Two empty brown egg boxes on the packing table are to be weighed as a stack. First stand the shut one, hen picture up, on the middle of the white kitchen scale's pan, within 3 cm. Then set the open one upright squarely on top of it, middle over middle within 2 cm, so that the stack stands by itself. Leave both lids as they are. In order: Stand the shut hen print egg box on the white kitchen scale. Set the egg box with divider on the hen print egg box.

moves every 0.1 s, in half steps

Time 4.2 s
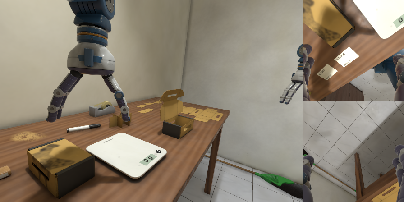C512 R674527427498600500403498478126t500425646i512574647m488574647e674427352 L468531328501599490598501520126t500575645i512426647m488426647e464457250

R504496493 L499494472498500499500t500499500i500501500m500501500
L483488486504486501500t500495500i500505500m500505500
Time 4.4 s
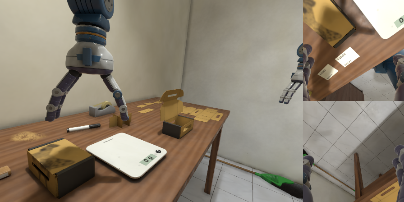C512 R674526427499600500402499478126t500425646i512574647m488574647e674427352 L466529330501600491598501521126t500574646i512427647m488427647e464454251

L472524483502462501500
L452538486506442500500t500495500i500505500m500505500
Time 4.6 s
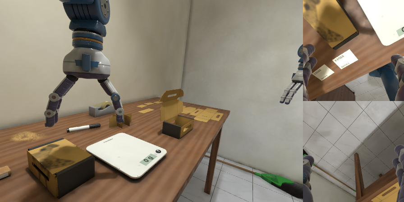C512 R675527427498600500402499478126t500425646i512574647m488574647e675427352 L464533331502600493593501537123t500570646i512431647m488431647e465448253

R501496492501502498500 L438544490508434501500t500496500i500504500m500504500
L435546494510430503500t500496501i500504501m500504501
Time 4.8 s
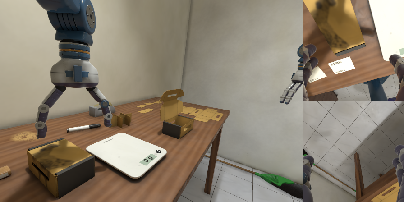C512 R674527427499600500402499479126t500425646i512574647m488574647e675427352 L457538333503600497581499558118t500568646i512433647m488433647e465447256

L440542497507432504500t500485504i500512503m500512503
L450536498504444506500t500496501i500504501m500504501
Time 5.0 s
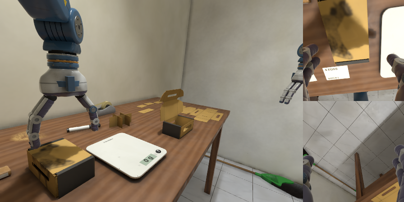C512 R675527427499600500402499479126t500425646i512574647m488574647e674427352 L450544334502600499565499576106t500561648i512438648m488438648e466443261

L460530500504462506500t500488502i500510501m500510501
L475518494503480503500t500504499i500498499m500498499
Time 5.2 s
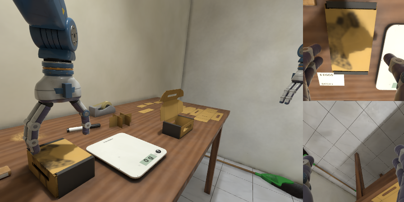C512 R675527427499600500402499479126t500425646i512574647m488574647e675427352 L446547336500600501556499583099t500558648i512442649m488442649e467441267

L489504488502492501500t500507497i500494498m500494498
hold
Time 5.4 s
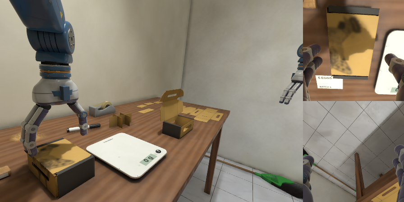C512 R675527427499600500402499479126t500425646i512574647m488574647e675427352 L445548336500600501555499584108t500563647i512438648m488438648e467441269

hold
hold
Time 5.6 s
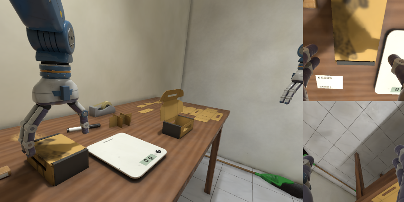C512 R675527427499600500402499479126t500425646i512574647m488574647e675427352 L445548336500600502555499584114t500566645i512435647m488435647e467441269

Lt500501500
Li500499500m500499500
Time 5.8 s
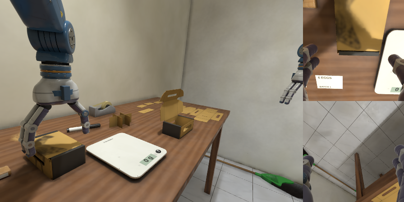C512 R675527427499600500402499479126t500425646i512574647m488574647e674427352 L445548336500600501555499584115t500567645i512435647m488435647e467441269

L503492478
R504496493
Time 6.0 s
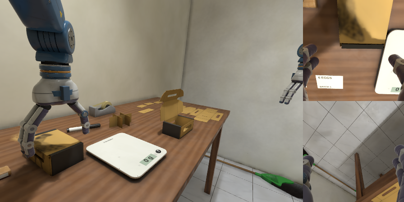C512 R675527427499600500402499479126t500425646i512574647m488574647e674427352 L445548336500600502555499584116t500567645i512434647m488434647e467441269

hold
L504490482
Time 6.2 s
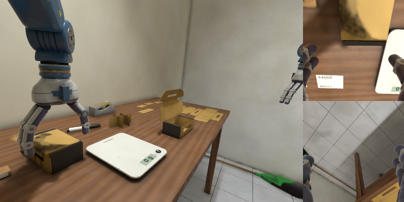C512 R675527427499600500402499479126t500425646i512574647m488574647e674427352 L445548336500600502555499584116t500567645i512434647m488434647e467441268

hold
L501494485t500496500i500504500m500504500
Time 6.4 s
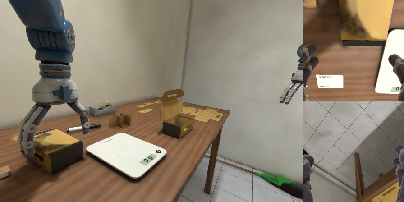C512 R675527427499600500402499479126t500425646i512574647m488574647e674427352 L445548336500600501555499584116t500567645i512434647m488434647e467441268

L488500498501496503500t500491502i500506502m500506502
L472504516502494507500t500497500i500504500m500504500
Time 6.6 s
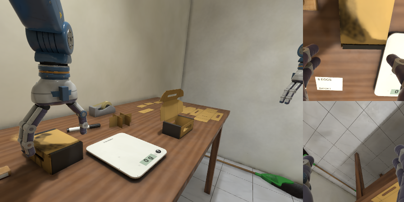C512 R675527427499600500402499479126t500425646i512574647m488574647e674427352 L443549338499600502553499585107t500562646i512438647m488438647e468440271

L457510534505494512500t500490502i500507502m500507502
L447516546506494515500t500502499i500500499m500500499
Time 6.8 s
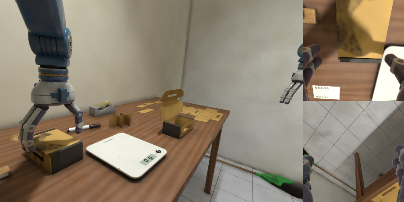C512 R675527427499600500402499479126t500425646i512574647m488574647e674427352 L438550343495600504552500586102t500559647i512440648m488440648e470439279

L448524544t500493501i500506501m500506501
L457530534503498505500t500505499i500497499m500497499
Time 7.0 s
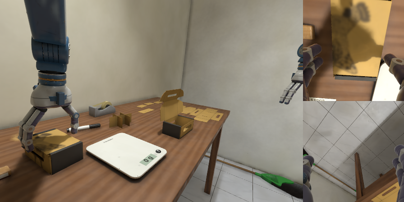C512 R675527427499600500402499479126t500425646i512574647m488574647e674427352 L432554348492600504551500586099t500558647i512442648m488442648e473441290

L475534519i500497499m500497499
L491532503
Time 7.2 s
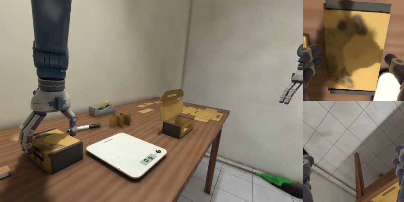C512 R675527427499600500402499479126t500425646i512574647m488574647e675427352 L430558351492600505551500586105t500562646i512439647m488439647e475445296

L500518494
hold
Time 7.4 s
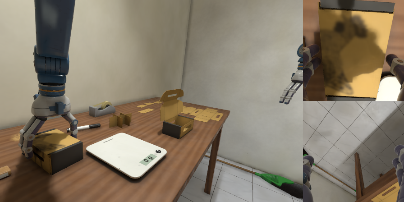C512 R675527427499600500402499479126t500425646i512574647m488574647e674427352 L430560352492600505551500586108t500563646i512438647m488438647e476447299

hold
hold
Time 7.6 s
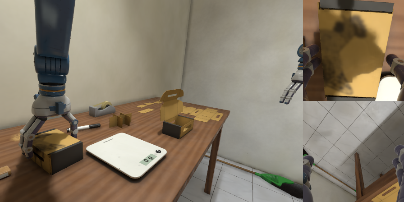C512 R675527427499600500402499479126t500425646i512574647m488574647e674427352 L430560351492600505551500586108t500563646i512438647m488438647e476447299

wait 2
L499494489499498502500
L499492489
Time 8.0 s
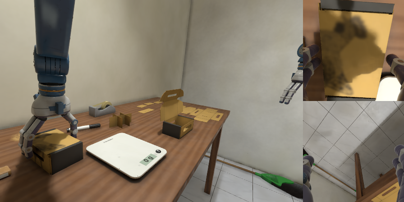C512 R675527427499600500402499479126t500425646i512574647m488574647e674427352 L430560352491599505551500586108t500563646i512438647m488438647e476447298

L501492490
hold
hold
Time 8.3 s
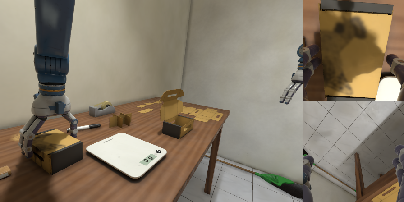C512 R675527427499600500402499479126t500425646i512574647m488574647e674427352 L430560352491599505550500586108t500563646i512438647m488438647e476447299

Lt500494500i500505500m500505500
hold
hold
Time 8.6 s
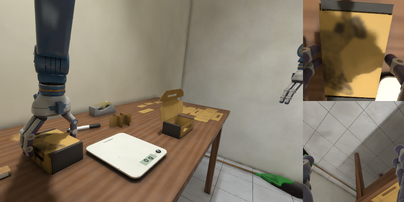C512 R675527427499600500402499479126t500425646i512574647m488574647e674427352 L430560352491599505550500586101t500559646i512441647m488441647e476447299

Li500505500m500505500
Li500505500m500505500
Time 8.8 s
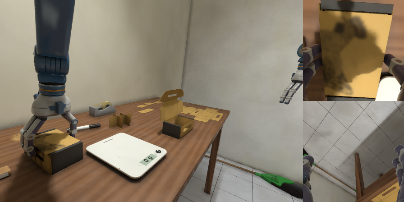C512 R675527427499600500402499479126t500425646i512574647m488574647e674427352 L430560352491599505550500586096t500557646i512444647m488444647e476447299

Lt500503500i500505500m500505500
Lt500504500i500505500m500505500
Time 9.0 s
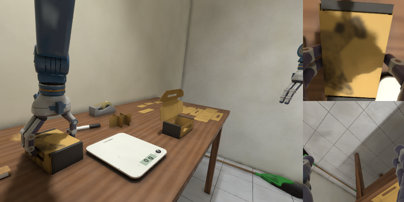C512 R675527427499600500402499479126t500425646i512574647m488574647e674427352 L430560352491599505550500586095t500558646i512447647m488447647e476447299

Li500505500m500505500
Li500505500m500505500
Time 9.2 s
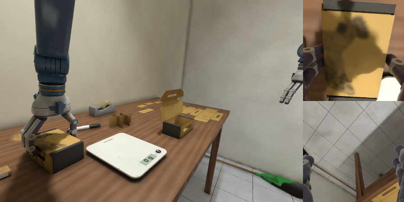C512 R675527427499600500402499479126t500425646i512574647m488574647e674427352 L430560352491599505550500586094t500561646i512450647m488450647e476447299

Li500505500m500505500
Li500505500m500505500
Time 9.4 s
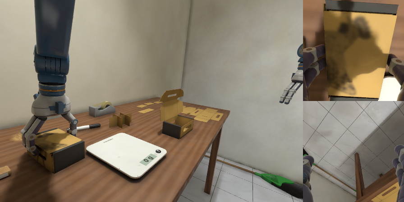C512 R675527427499600500402499479126t500425646i512574647m488574647e674427352 L430560352491599505550500586092t500561646i512452647m488452647e476447299

Li500505500m500505500
Li500505500m500505500
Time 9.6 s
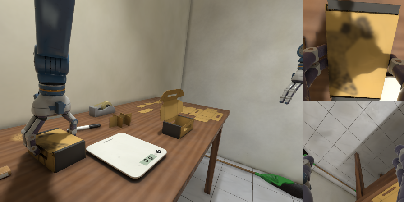C512 R675527427499600500402499479126t500425646i512574647m488574647e674427352 L430560352491599505550500586090t500561646i512455647m488455647e476447299

Li500505500m500505500
Li500505500m500501500
Lt500488500i500503500m500503500
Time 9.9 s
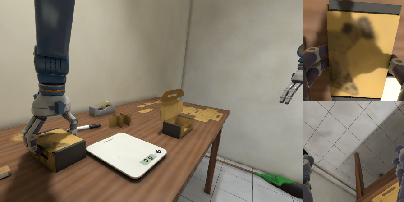C512 R675527427499600500402499479126t500425646i512574647m488574647e674427352 L430560352491599505550500586089t500563646i512457647m488456647e476447299

Lt500482501i500506500m500506500
Lt500478500i500510499m500510499
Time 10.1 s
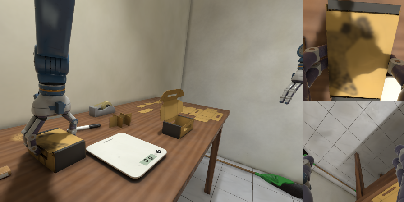C512 R675527427499600500402499479126t500425646i512574647m488574647e674427352 L430560352491599505550500586086t500558646i512455647m488455647e476447299

Lt500483500i500513499m500513499
hold
Li500514499m500514499
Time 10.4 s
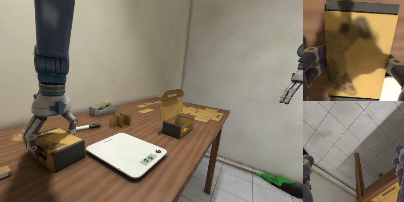C512 R675527427499600500402499479126t500425646i512574647m488574647e674427352 L430560352491599505550500586085t500557645i512455647m488455647e476447299

hold
hold
L504474489500494500500
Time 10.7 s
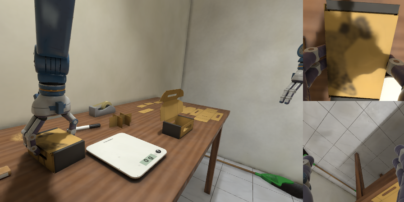C512 R675527427499600500402499479126t500425646i512574647m488574647e674427352 L430560352491599505550500586085t500557645i512455647m488455647e476447299

L506454489500488500500
L514442490499478502500
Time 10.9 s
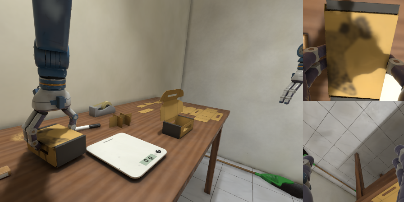C512 R675527427499600500402499479126t500425646i512574647m488574647e674427352 L430555352491599505546499589085t500557645i512455647m488455647e475444297

L526446492497468501500
L541460497497462501500
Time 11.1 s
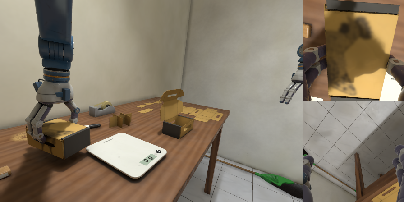C512 R675527427499600500402499479126t500425646i512574647m488574647e674427352 L433550352490599504535500594085t500557645i512455647m488455647e475440294

L550476502498462499500
L556488501500462500500
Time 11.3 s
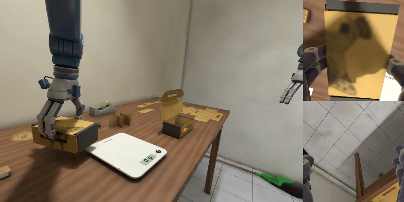C512 R675527427499600500402499479126t500425646i512574647m488574647e674427352 L439549354490599502522500598085t500557645i512455647m488455647e477437295

L556494501500464500500
L556496501498464499500
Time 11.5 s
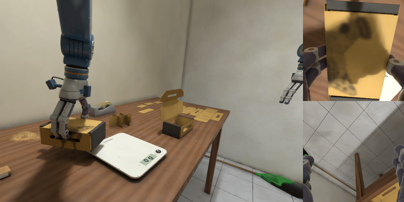C512 R675527427499600500402499479126t500425646i512574647m488574647e674427352 L445549355489599501509500600085t500557645i512455647m488455647e478435296

L556496501498464499500
L556496501500462500500
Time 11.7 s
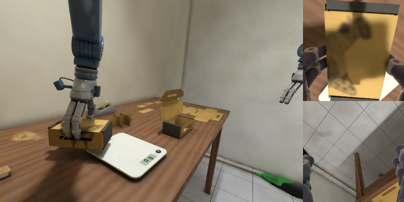C512 R675527427499600500402499479126t500425646i512574647m488574647e674427352 L451549356490599500496500600085t500557645i512455647m488455647e480433298

L556494501499462502500
L556494501500462500500
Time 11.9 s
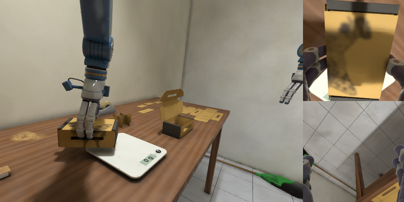C512 R675527427499600500402499479126t500425646i512574647m488574647e674427352 L456548358489599498483500598085t500557645i512455647m488455647e483431301

L554496503500464500500
L554496503500464500500
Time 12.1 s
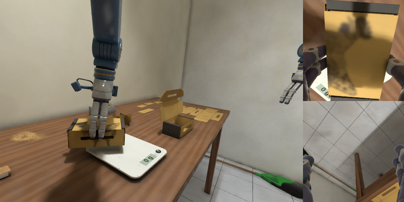C512 R675527427499600500402499479126t500425646i512574647m488574647e674427352 L462548359489599497470500596085t500557645i512455647m488455647e486430304

L556498503498464499500
L555496505500462500500
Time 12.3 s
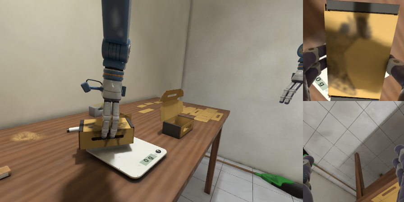C512 R675527427499600500402499479126t500425646i512574647m488574647e674427352 L468549360490599495458500591085t500557645i512455647m488455647e489428307

L553498505500464500500
L553500505500464500500
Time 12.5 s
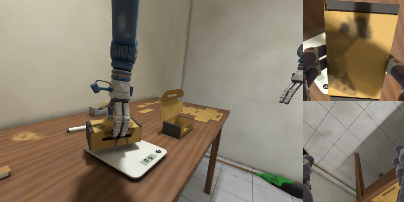C512 R675527427499600500402499479126t500425646i512574647m488574647e674427352 L474549362491599494446500584085t500557645i512455647m488455647e493427310

L553506505500466500500
L539516502500476500500
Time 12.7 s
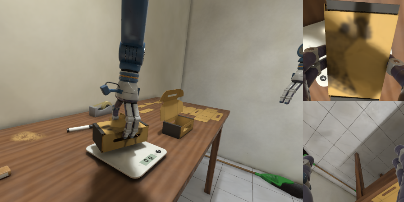C512 R675527427499600500402499479126t500425646i512574647m488574647e674427352 L479550363491599493437500578085t500557645i512455647m488455647e497426313

L525524500500486500500
L509518497
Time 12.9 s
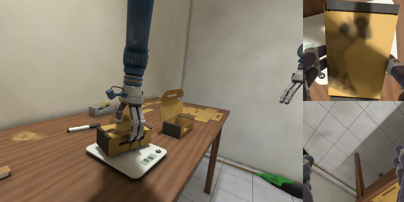C512 R675527427499600500402499479126t500425646i512574647m488574647e674427352 L482553364492599493434500575085t500557645i512455647m488455647e499428316

L500506494502498501500
hold
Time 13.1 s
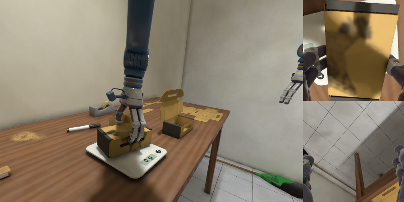C512 R675527427499600500402499479126t500425646i512574647m488574647e674427352 L482553364492599493434500575085t500557645i512455647m488455647e500429317

hold
hold
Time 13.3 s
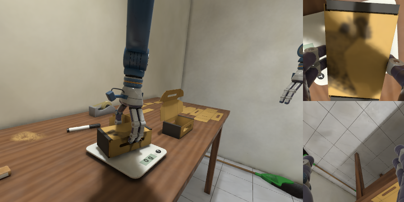C512 R675527427499600500402499479126t500425646i512574647m488574647e674427352 L482553363492599493434500575085t500557645i512455647m488455647e499428317

L498500493
L498504493
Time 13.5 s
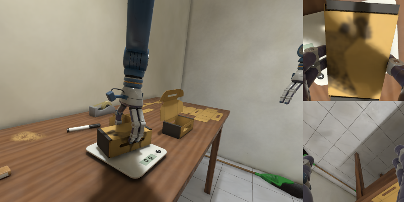C512 R675527427499600500402499479126t500425646i512574647m488574647e674427352 L482554364492599493434500575085t500557645i512455647m488455647e499429317

L498508493
L498508493
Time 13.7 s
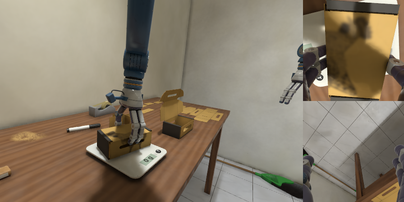C512 R675527427499600500402499479126t500425646i512574647m488574647e674427352 L482555364492599493434500575085t500557645i512455647m488455647e499429317

L499508491
L499508491
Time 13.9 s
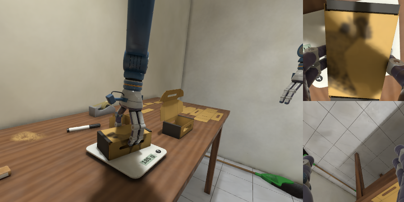C512 R675527427499600500402499479126t500425646i512574647m488574647e674427352 L482556364492599494434499575085t500557645i512455646m488455646e500430318

L501496492
hold
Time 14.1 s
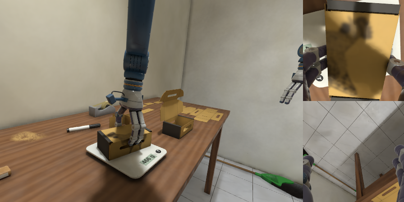C512 R675527427499600500402499479126t500425646i512574647m488574647e674427352 L482555364492599493434500575085t500558645i512456646m488456646e500430318

L498496493
hold
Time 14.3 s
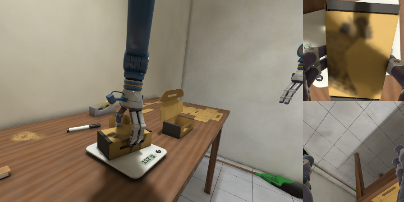C512 R675527427499600500402499479126t500425646i512574647m488574647e674427352 L482555364492599493434500575085t500558645i512456646m488456646e500430318

hold
hold
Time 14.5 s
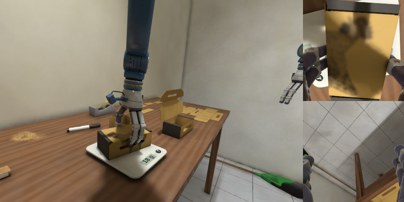C512 R675527427499600500402499479126t500425646i512574647m488574647e674427352 L482555364492599493434500575085t500558645i512456646m488456646e500430318

Lt500488501i500509499m500509499
L496496492t500497501i500503500m500503500
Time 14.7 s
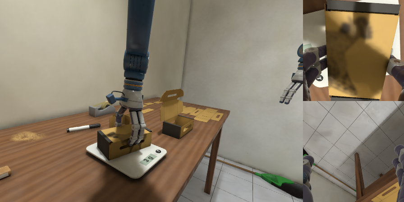C512 R675527427499600500402499479126t500425646i512574647m488574647e674427352 L482555364492599493434500575085t500558645i512456646m488455646e500430318

Lt500501500i500499500m500499500
Lt500503500i500497500m500497500
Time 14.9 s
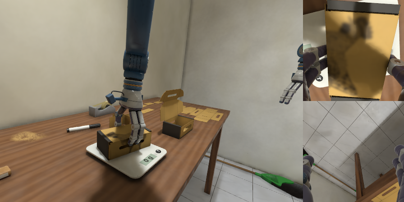C512 R675527427499600500402499479126t500425646i512574647m488574647e674427352 L482555364492599493434500575088t500559645i512454646m488454646e499430317

Lt500504499i500493500m500493500
L499492491t500511500i500481500m500481500
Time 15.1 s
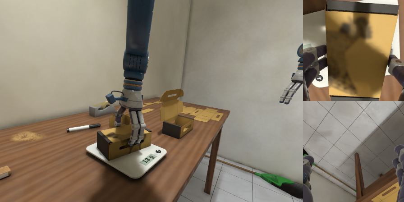C512 R675527427499600500402499479126t500425646i512574647m488574647e674427352 L482555364492599493434500575094t500562645i512451647m488451647e499430317

L499474491t500508500i500484500m500485500
L495452490t500501501i500490500
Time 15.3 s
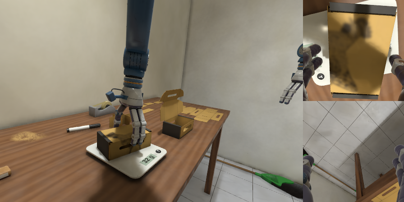C512 R675527427499600500402499479126t500425646i512574647m488574647e674427352 L482552363492599494434499575113t500569645i512438647m488439647e499428317

L490438486t500496501m500498500
L487440481t500495501
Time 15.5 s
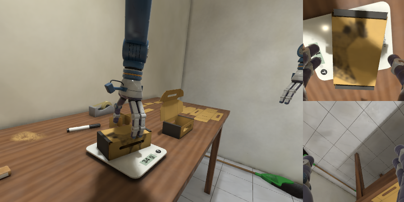C512 R675527427499600500402499479126t500425646i512574647m488574647e674427352 L481546363492599494434499575110t500565645i512438647m488438647e498424313

L488460484
Lt500499500
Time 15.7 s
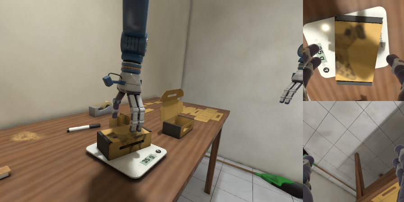C512 R675527427499600500402499479126t500425646i512574647m488574647e674427352 L480543362492599494434499575109t500563646i512438647m488438647e497422310

hold
hold
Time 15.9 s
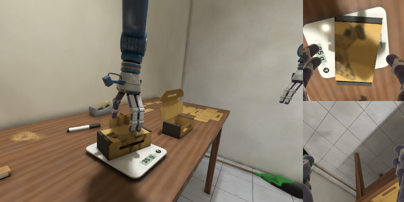C512 R675527427499600500402499479126t500425646i512574647m488574647e674427352 L480543362492599494434499575108t500563646i512438647m488438647e497422310

L523498507505474504500t500495500i500505500m500505500
L547496524512450508500t500489500i500512500m500511500
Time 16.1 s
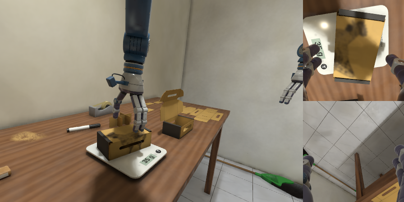C512 R674527427499600500402499479126t500425646i512574647m488574647e674427352 L483543364491599495426497567104t500561646i512440647m488440647e498421311

L563496533517438512500t500489500m500511500
L568496537520434511500t500492500i500511500m500511500
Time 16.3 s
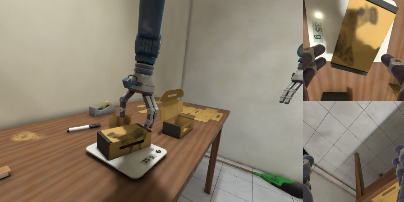C512 R675527427499600500402499479126t500425646i512574647m488574647e674427352 L490543368487599499413489548088t500553646i512448647m488448647e505419315

L567498539523432507500t500495500i500512500m500511500
L565498538523432506500t500496500i500512500m500512500
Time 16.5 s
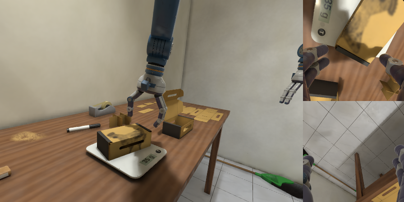C512 R675527427499600500402499479126t500425646i512574647m488574647e674427352 L497543373484599503404484525080t500551646i512454647m488454647e513418319

L567500541523432506500t500494500i500512500m500512500
L568502543526432504500t500492500i500511500m500511500
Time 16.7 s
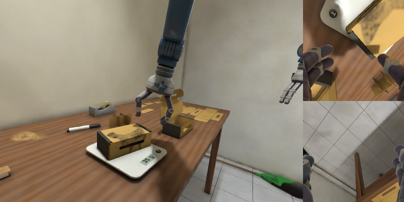C512 R675527427499600500402499479126t500425646i512574647m488574647e674427352 L503543378481598507402481499070t500548646i512461647m488461647e523418323

L565506544527434502500t500491500i500505500m500505500
L564508548530434499500t500492500i500504500m500505500
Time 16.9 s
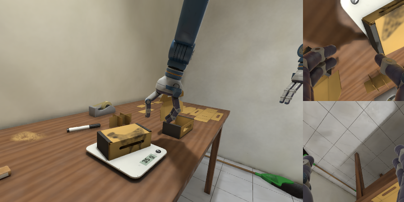C512 R675527427499600500402499479126t500425646i512574647m488574647e674427352 L510544383478597511405481474061t500542646i512465647m488464647e532419326

L560510549530436497500t500490500
L560514549530434497500t500498499i500505499m500504499
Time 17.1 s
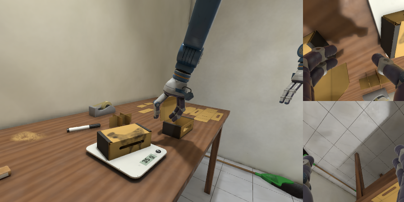C512 R675527427499600500402499479126t500425646i512574647m488574647e674427352 L516545389475595516414486450054t500537646i512466647m488466647e539421328

L557516550525436493500t500496500i500501500m500501500
L553516549522440490500t500496499i500503499m500503499
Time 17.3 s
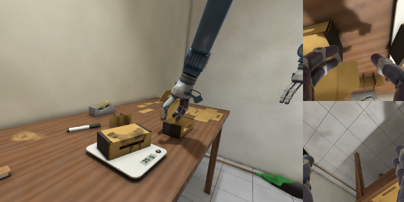C512 R675527427499600500402499479126t500425646i512574647m488574647e674427352 L522547394473595518427493432052t500537645i512468646m488467646e546425330

L547516543516456490500t500491499i500506499m500506499
L538514533509474492500t500498500i500499500m500499500
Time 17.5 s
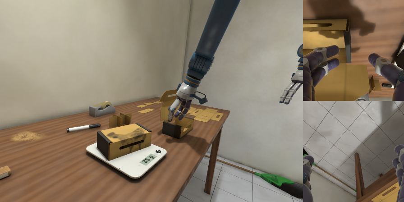C512 R675527427499600500402499479126t500425646i512574647m488574647e674427352 L527549399473595518438498422044t500532645i512471646m488470646e550429332

L522506518503488497500
L510500503503496499500
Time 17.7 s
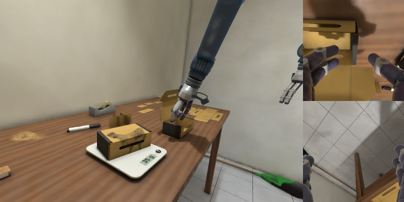C512 R675527427499600500402499479126t500425646i512574647m488574647e674427352 L528550401473595518441499419048t500533645i512468646m488468646e551431333

hold
Lt500501500
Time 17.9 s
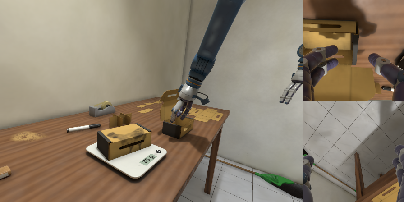C512 R675527427499600500402499479126t500425646i512574647m488574647e674427352 L528549401474595519441499419049t500533645i512467646m488467646e551431333

L499500497t500495500i500506500m500506500
L489512503501500498500i500510500m500510500
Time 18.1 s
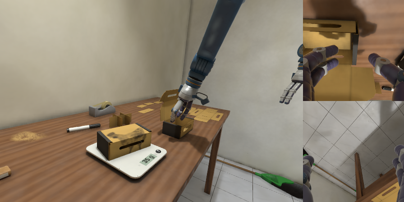C512 R675527427499600500402499479126t500425646i512574647m488574647e674427352 L528550401474595519441499419045t500532645i512469646m488469646e551431333

L481528506499498497500i500505500m500505500
L479540506499498497500t500495500i500505500m500505500
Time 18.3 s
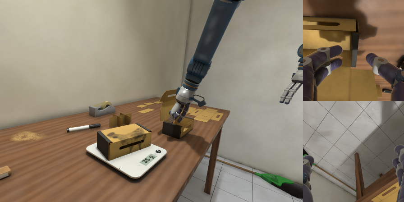C512 R675527427499600500402499479126t500425646i512574647m488574647e674427352 L526554402475595518442500419038t500529645i512474646m488474646e548434334

L482546505499498497500t500495500i500503500m500503500
L491540501t500498500i500502500m500502500
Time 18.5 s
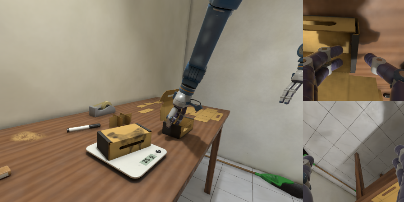C512 R675527427499600500402499479126t500425646i512574647m488574647e674427352 L524559403476596517442500418033t500526645i512476646m488476646e545438336

L497532497t500494498i500505499m500505499
L501514496t500497500i500502500m500502500
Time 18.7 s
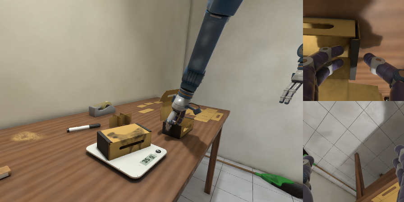C512 R675527427499600500402499479126t500425646i512574647m488574647e674427352 L524562403476596517442500418029t500524645i512478646m488477646e544442337

Lt500493498i500505499m500505499
Lt500501501i500499501m500499501
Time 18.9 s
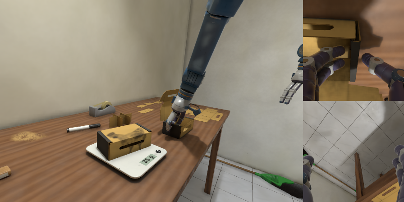C512 R675527427499600500402499479126t500425646i512574647m488574647e674427352 L524562403476595517442500418024t500521644i512479646m488479646e544442337

hold
Lt500498502i500503501m500503501
Lt500496501i500505500m500505500
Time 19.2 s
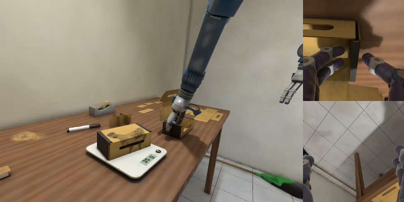C512 R675527427499600500402499479126t500425646i512574647m488574647e674427352 L524562403476595517442500418027t500522645i512478647m488478647e544442337

Lt500495500
Lt500494500i500506500m500506500
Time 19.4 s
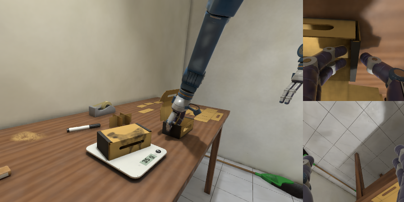C512 R675527427499600500402499479126t500425646i512574647m488574647e674427352 L524562403476595517442500418019t500519646i512482647m488482647e544442337

Lt500494500i500505500m500505500
Lt500495500i500505500m500505500
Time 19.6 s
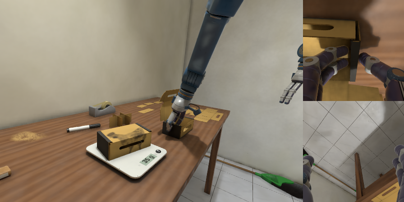C512 R675527427499600500402499479126t500425646i512574647m488574647e674427352 L524562403476595517442500418013t500515646i512485647m488485647e544442337

Lt500494500i500505500m500506500
Lt500494500i500505500m500505500
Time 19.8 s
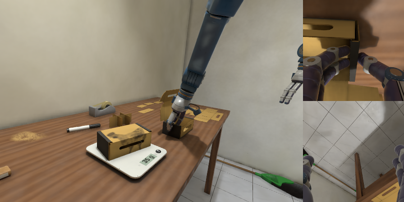C512 R675527427499600500402499479126t500425646i512574647m488574647e674427352 L524562403476595517442500418008t500513646i512488647m488487647e544442337

Lt500499500i500503500m500506500
Lt500494497i500505498m500505498
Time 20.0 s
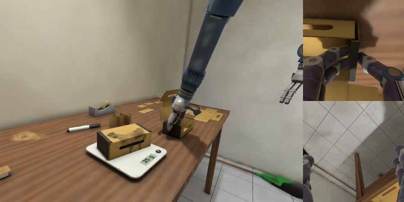C512 R675527427499600500402499479126t500425646i512574647m488574647e674427352 L524562403476595517442500418007t500512647i512488648m488488648e544442337

Lt500488494i500509496m500509496
Lt500482491i500512494m500512494
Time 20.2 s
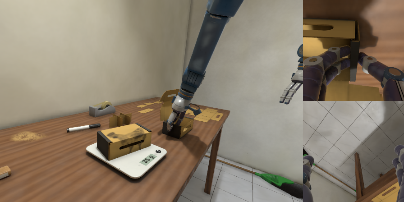C512 R675527427499600500402499479126t500425646i512574647m488574647e674427352 L524562403476595517442500419005t500512646i512489647m488490647e544442337

hold
Lt500483492i500512495m500512495
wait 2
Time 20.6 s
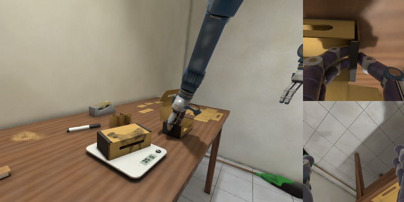C512 R675527427499600500402499479126t500425646i512574647m488574647e674427352 L524562403476595517442500418004t500511645i512490646m488490647e544442337

L500478494
L498454493502502501500
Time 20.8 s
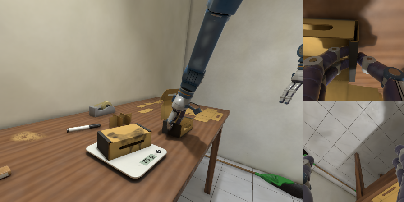C512 R675527427499600500402499479126t500425646i512574647m488574647e674427352 L524559403476595517442500419004t500511645i512489647m488490647e544441337

L490434486502504501500
L478426476500506500500
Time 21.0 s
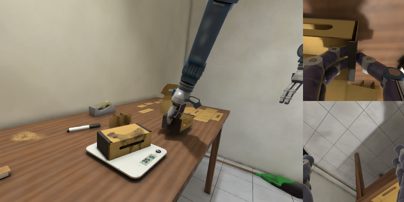C512 R675527427499600500402499479126t500425646i512574647m488574647e674427352 L522552402476595518441500420004t500511645i512489647m488489647e545435335

L460424462500508500500
L445428450500508500500i500513495m500513494
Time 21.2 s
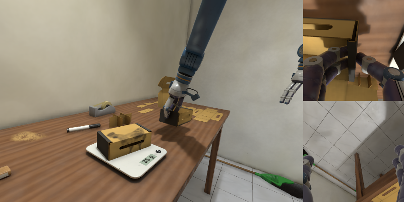C512 R675527427499600500402499479126t500425646i512574647m488574647e674427352 L518545398477595519438501422004t500511645i512489647m488489647e542427332

L435436441500508500500
L430444437500508500500
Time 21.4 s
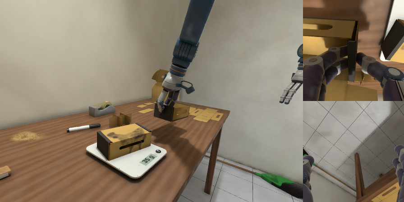C512 R675527427499600500402499479126t500425646i512574647m488574647e674427352 L511538392478595520436501424004t500511645i512489647m488489647e537419327

L425460432499508502500
L419474425497508503500
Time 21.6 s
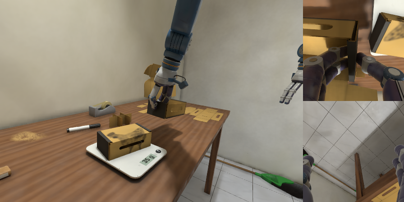C512 R675527427499600500402499479126t500425646i512574647m488574647e674427352 L503535385479595521433501426004t500511645i512489647m488489647e529414322

L416488422497508503500
L414496422499508502500
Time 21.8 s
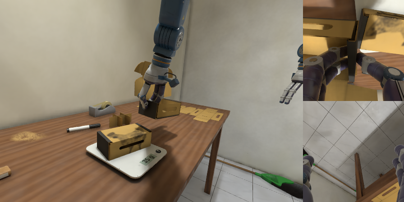C512 R675527427499600500402499479126t500425646i512574647m488574647e674427352 L495534378480596521430501428004t500511645i512489647m488489647e518411316

L415502420499508502500
L415502420499506504500
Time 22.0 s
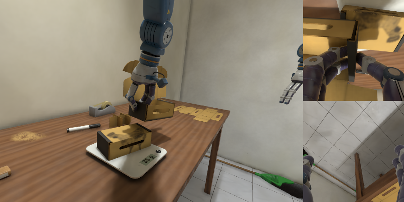C512 R675527427499600500402499479126t500425646i512574647m488574647e674427352 L487534371481596522428502431004t500510645i512489647m488489647e505411308

L417500418499506504500
L419500419497506503500
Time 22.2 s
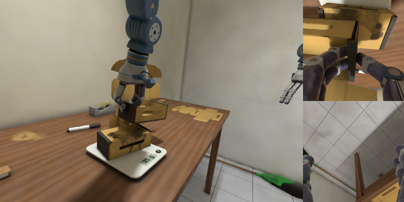C512 R675527427499600500402499479126t500425646i512574647m488574647e674427352 L479534364481595523426502433004t500510645i512489647m488489647e492414297

L422504422497506501500
L432508432497504501500
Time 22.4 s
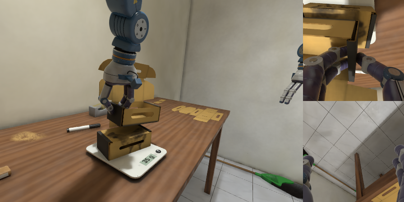C512 R675527427499600500402499479126t500425646i512574647m488574647e674427352 L471535358482595524424502435004t500510645i512489647m488489647e481419285

L450518446
L470524463
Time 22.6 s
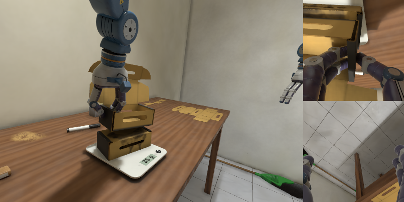C512 R674527427499600500402499479126t500425646i512574647m488574647e674427352 L467537355482595524424502436004t500510645i512489647m488489647e474426276

L485518476
hold
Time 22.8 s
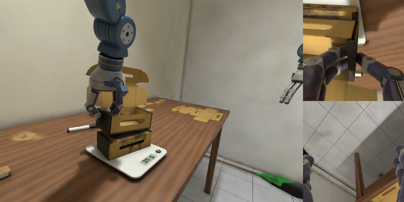C512 R675527427499600500402499479126t500425646i512574647m488574647e674427352 L466539354481595523424501435004t500510645i512489647m488489647e473428276

hold
hold
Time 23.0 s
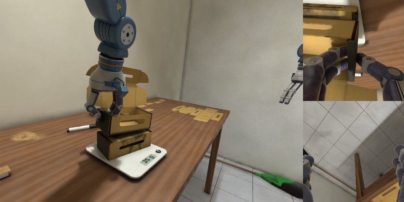C512 R675527427499600500402499479126t500425646i512574647m488574647e674427352 L466539354481595523424500435004t500510645i512489647m488489647e473428276

hold
hold
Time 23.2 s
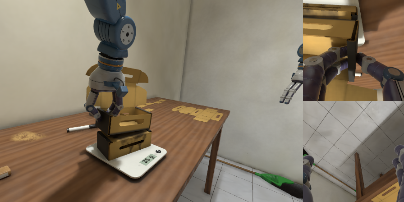C512 R675527427499600500402499479126t500425646i512574647m488574647e674427352 L466539354481595523424500435004t500510645i512489647m488489647e473428276

L501500485501500498500
L501504484503500497500
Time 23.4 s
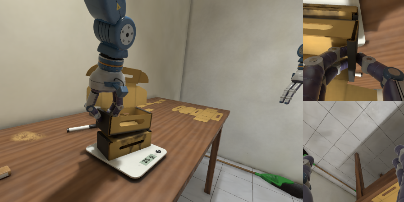C512 R675527427499600500402499479126t500425646i512574647m488574647e674427352 L466539354482595524424501435004t500510645i512489647m488489647e473428276

L499508483504500493500
L497510482505500491500
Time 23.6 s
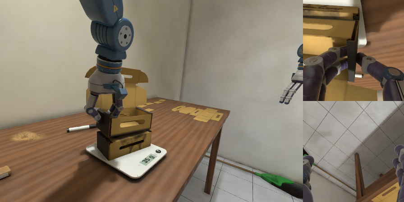C512 R675527427499600500402499479126t500425646i512574647m488574647e674427352 L466540354484595526424505435004t500510645i512489647m488489647e472430274

L497508482504500493500
L499508483506500494500
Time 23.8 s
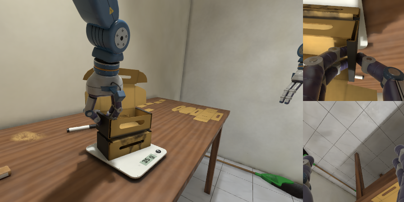C512 R675527427499600500402499479126t500425646i512574647m488574647e674427352 L466541354486595528424508436004t500510645i512489647m488489647e471432272

L499508483504500493500
L500508481t500485493i500514494m500514493
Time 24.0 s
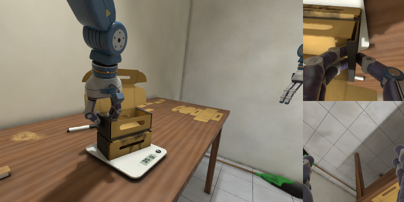C512 R675527427499600500402499479126t500425646i512574647m488574647e674427352 L466543354489595529424511436004t500510645i512489647m488489647e469434270

L502508482
L501508484
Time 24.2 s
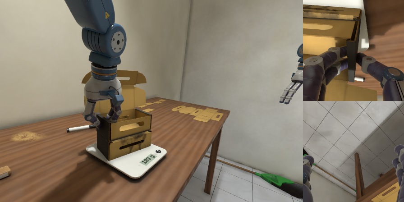C512 R675527427499600500402499479126t500425646i512574647m488574647e674427352 L466544354489595529424511436004t500510645i512489647m488489647e469435271

L501496484
hold
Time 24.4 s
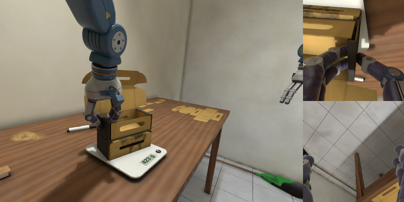C512 R675527427499600500402499479126t500425646i512574647m488574647e674427352 L466543354489595529424511436004t500510645i512489647m488489647e469435271

hold
hold
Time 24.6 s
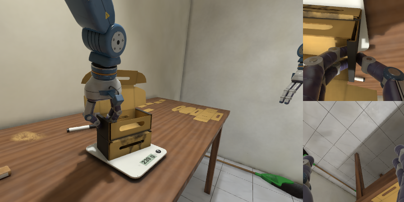C512 R675527427499600500402499479126t500425646i512574647m488574647e674427352 L466544354489595529424511436004t500510645i512489647m488489647e469435271

hold
hold
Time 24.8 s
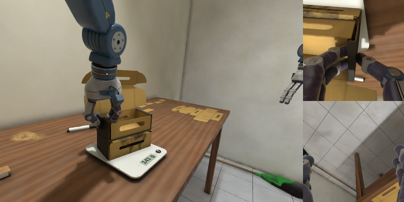C512 R675527427499600500402499479126t500425646i512574647m488574647e674427352 L466543354489595529424511436004t500510645i512489647m488489647e469435271

L501494484t500487495i500512495m500512495
Lt500495498i500505498m500505498
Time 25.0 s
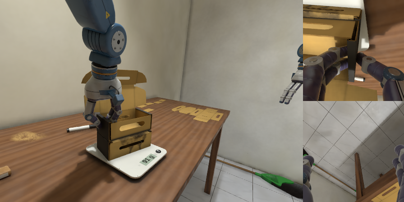C512 R675527427499600500402499479126t500425646i512574647m488574647e674427352 L466543354489595529424511436004t500511646i512489647m488489647e469435271

Lt500501500i500499500m500499500
Lt500503500i500497500m500497500
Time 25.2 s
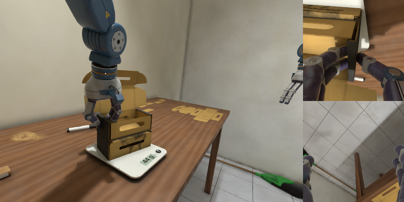C512 R675527427499600500402499479126t500425646i512574647m488574647e674427352 L466543354489595529424511436007t500512646i512488647m488488647e469435271

Lt500504500i500495500m500496500
L502492482t500514499i500486499m500486499
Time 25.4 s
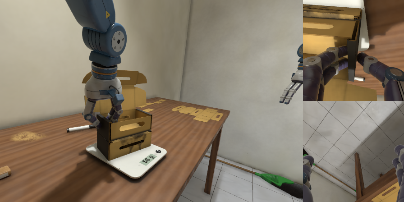C512 R675527427499600500402499479126t500425646i512574647m488574647e674427352 L466543354489595529424511436012t500514646i512486647m488486647e469435271

L502480480t500525499i500476499m500476499
L503464478t500523500i500478500m500478500
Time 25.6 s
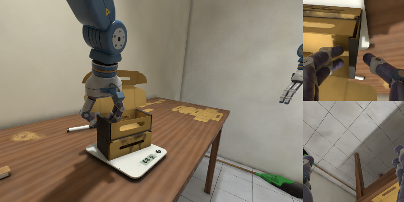C512 R675527427499600500402499479126t500425646i512574647m488574647e674427352 L466541354489595529424511436040t500529645i512472647m488472646e469435269

L502446473
L505436470
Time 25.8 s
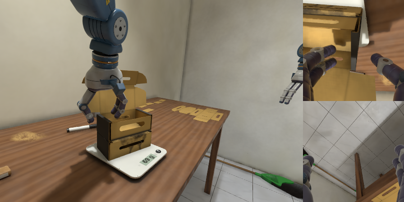C512 R675527427499600500402499479126t500425646i512574647m488574647e674427352 L467535354489595530424511436058t500538646i512463647m488463647e468437264

L504432468
L504434468
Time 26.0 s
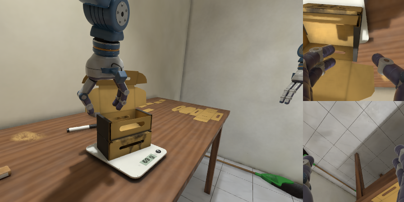C512 R675527427499600500402499479126t500425646i512574647m488574647e674427352 L467529353489595530424511436060t500539646i512462647m488462647e467440258

L502442469496498501500
L502454469
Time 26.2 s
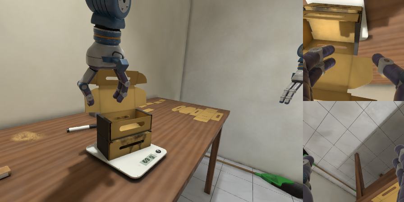C512 R675527427499600500402499479126t500425646i512574647m488574647e674427352 L468523352488595528424510435060t500539646i512462647m488462647e466442255

L501472471
L499488472
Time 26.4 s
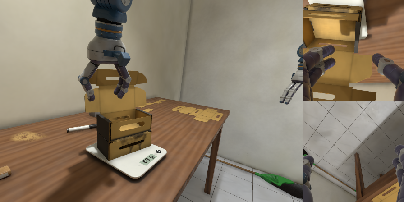C512 R675527427499600500402499479126t500425646i512574647m488574647e674427352 L468521352488595528424509435060t500539646i512462647m488462647e466442254

hold
hold
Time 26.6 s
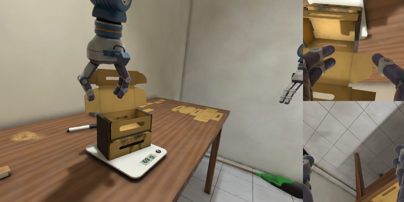C512 R675527427499600500402499479126t500425646i512574647m488574647e674427352 L468521352488595528424509435060t500539646i512462647m488462647e466442254

hold
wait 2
L497498472
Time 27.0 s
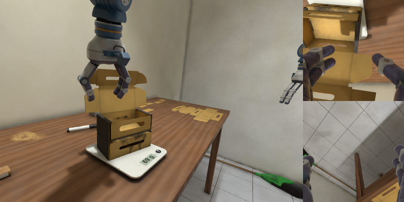C512 R675527427499600500402499479126t500425646i512574647m488574647e674427352 L468521352488595528424509435060t500539646i512462647m488462647e466442254

hold
hold
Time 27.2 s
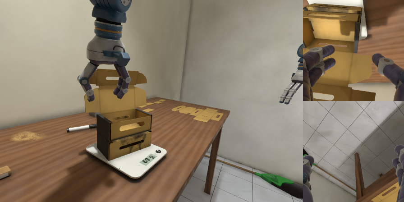C512 R675527427499600500402499479126t500425646i512574647m488574647e674427352 L468521352488595528424509435060t500539646i512462647m488462647e466443253

hold
L514492458489500494500
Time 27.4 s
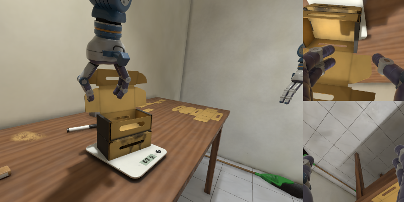C512 R675527427499600500402499479126t500425646i512574647m488574647e674427352 L468521352488595528424509435060t500539646i512462647m488462647e466443253

L529486442478500489500
L536484436473498487500
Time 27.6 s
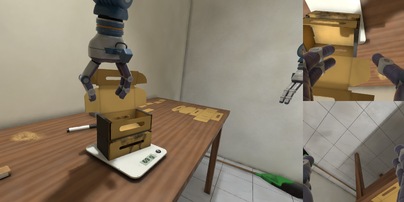C512 R675527427499600500402499479126t500425646i512574647m488574647e674427352 L471520348491597521425507435060t500539646i512462647m488462647e467440254

L537484436473498487500
L537486438473500487500
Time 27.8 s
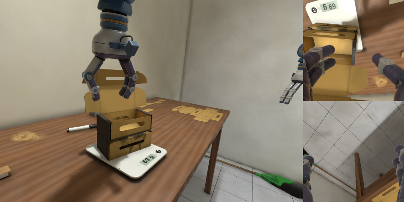C512 R675527427499600500402499479126t500425646i512574647m488574647e674427352 L475519344495599512425504434060t500539646i512462647m488462647e469434256

L531488445475500488500
L515492459484498491500
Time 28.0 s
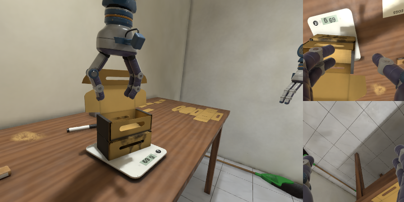C512 R675527427499600500402499479126t500425646i512574647m488574647e674427352 L479518340498600504425501433060t500539646i512462647m488462647e470429258

L505496472
hold
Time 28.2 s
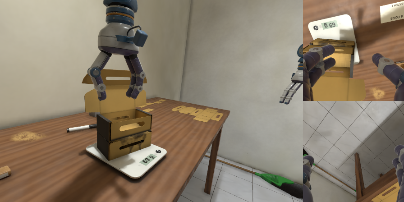C512 R675527427499600500402499479126t500425646i512574647m488574647e674427352 L480517339500600501426501433060t500539646i512462647m488462647e471429258

hold
hold
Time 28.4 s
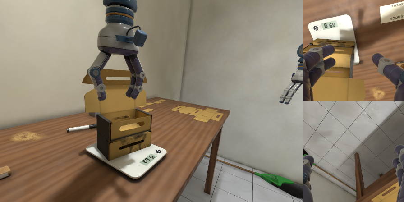C512 R675527427499600500402499479126t500425646i512574647m488574647e674427352 L480518339500600501426501433060t500539646i512462647m488462647e471429258

hold
L498496480
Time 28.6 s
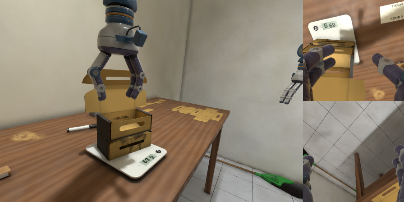C512 R675527427499600500402499479126t500425646i512574647m488574647e674427352 L480518339500600501426501433060t500539646i512462647m488462647e471429258

hold
hold
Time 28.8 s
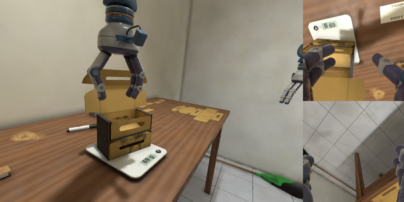C512 R675527427499600500402499479126t500425646i512574647m488574647e674427352 L480517339500600501426501433060t500539646i512462647m488462647e471429258

hold
hold
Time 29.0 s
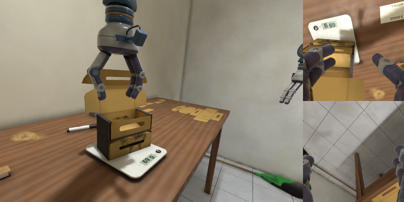C512 R675527427499600500402499479126t500425646i512574647m488574647e674427352 L480517339500600501426501433060t500539646i512462647m488462647e471429258

done
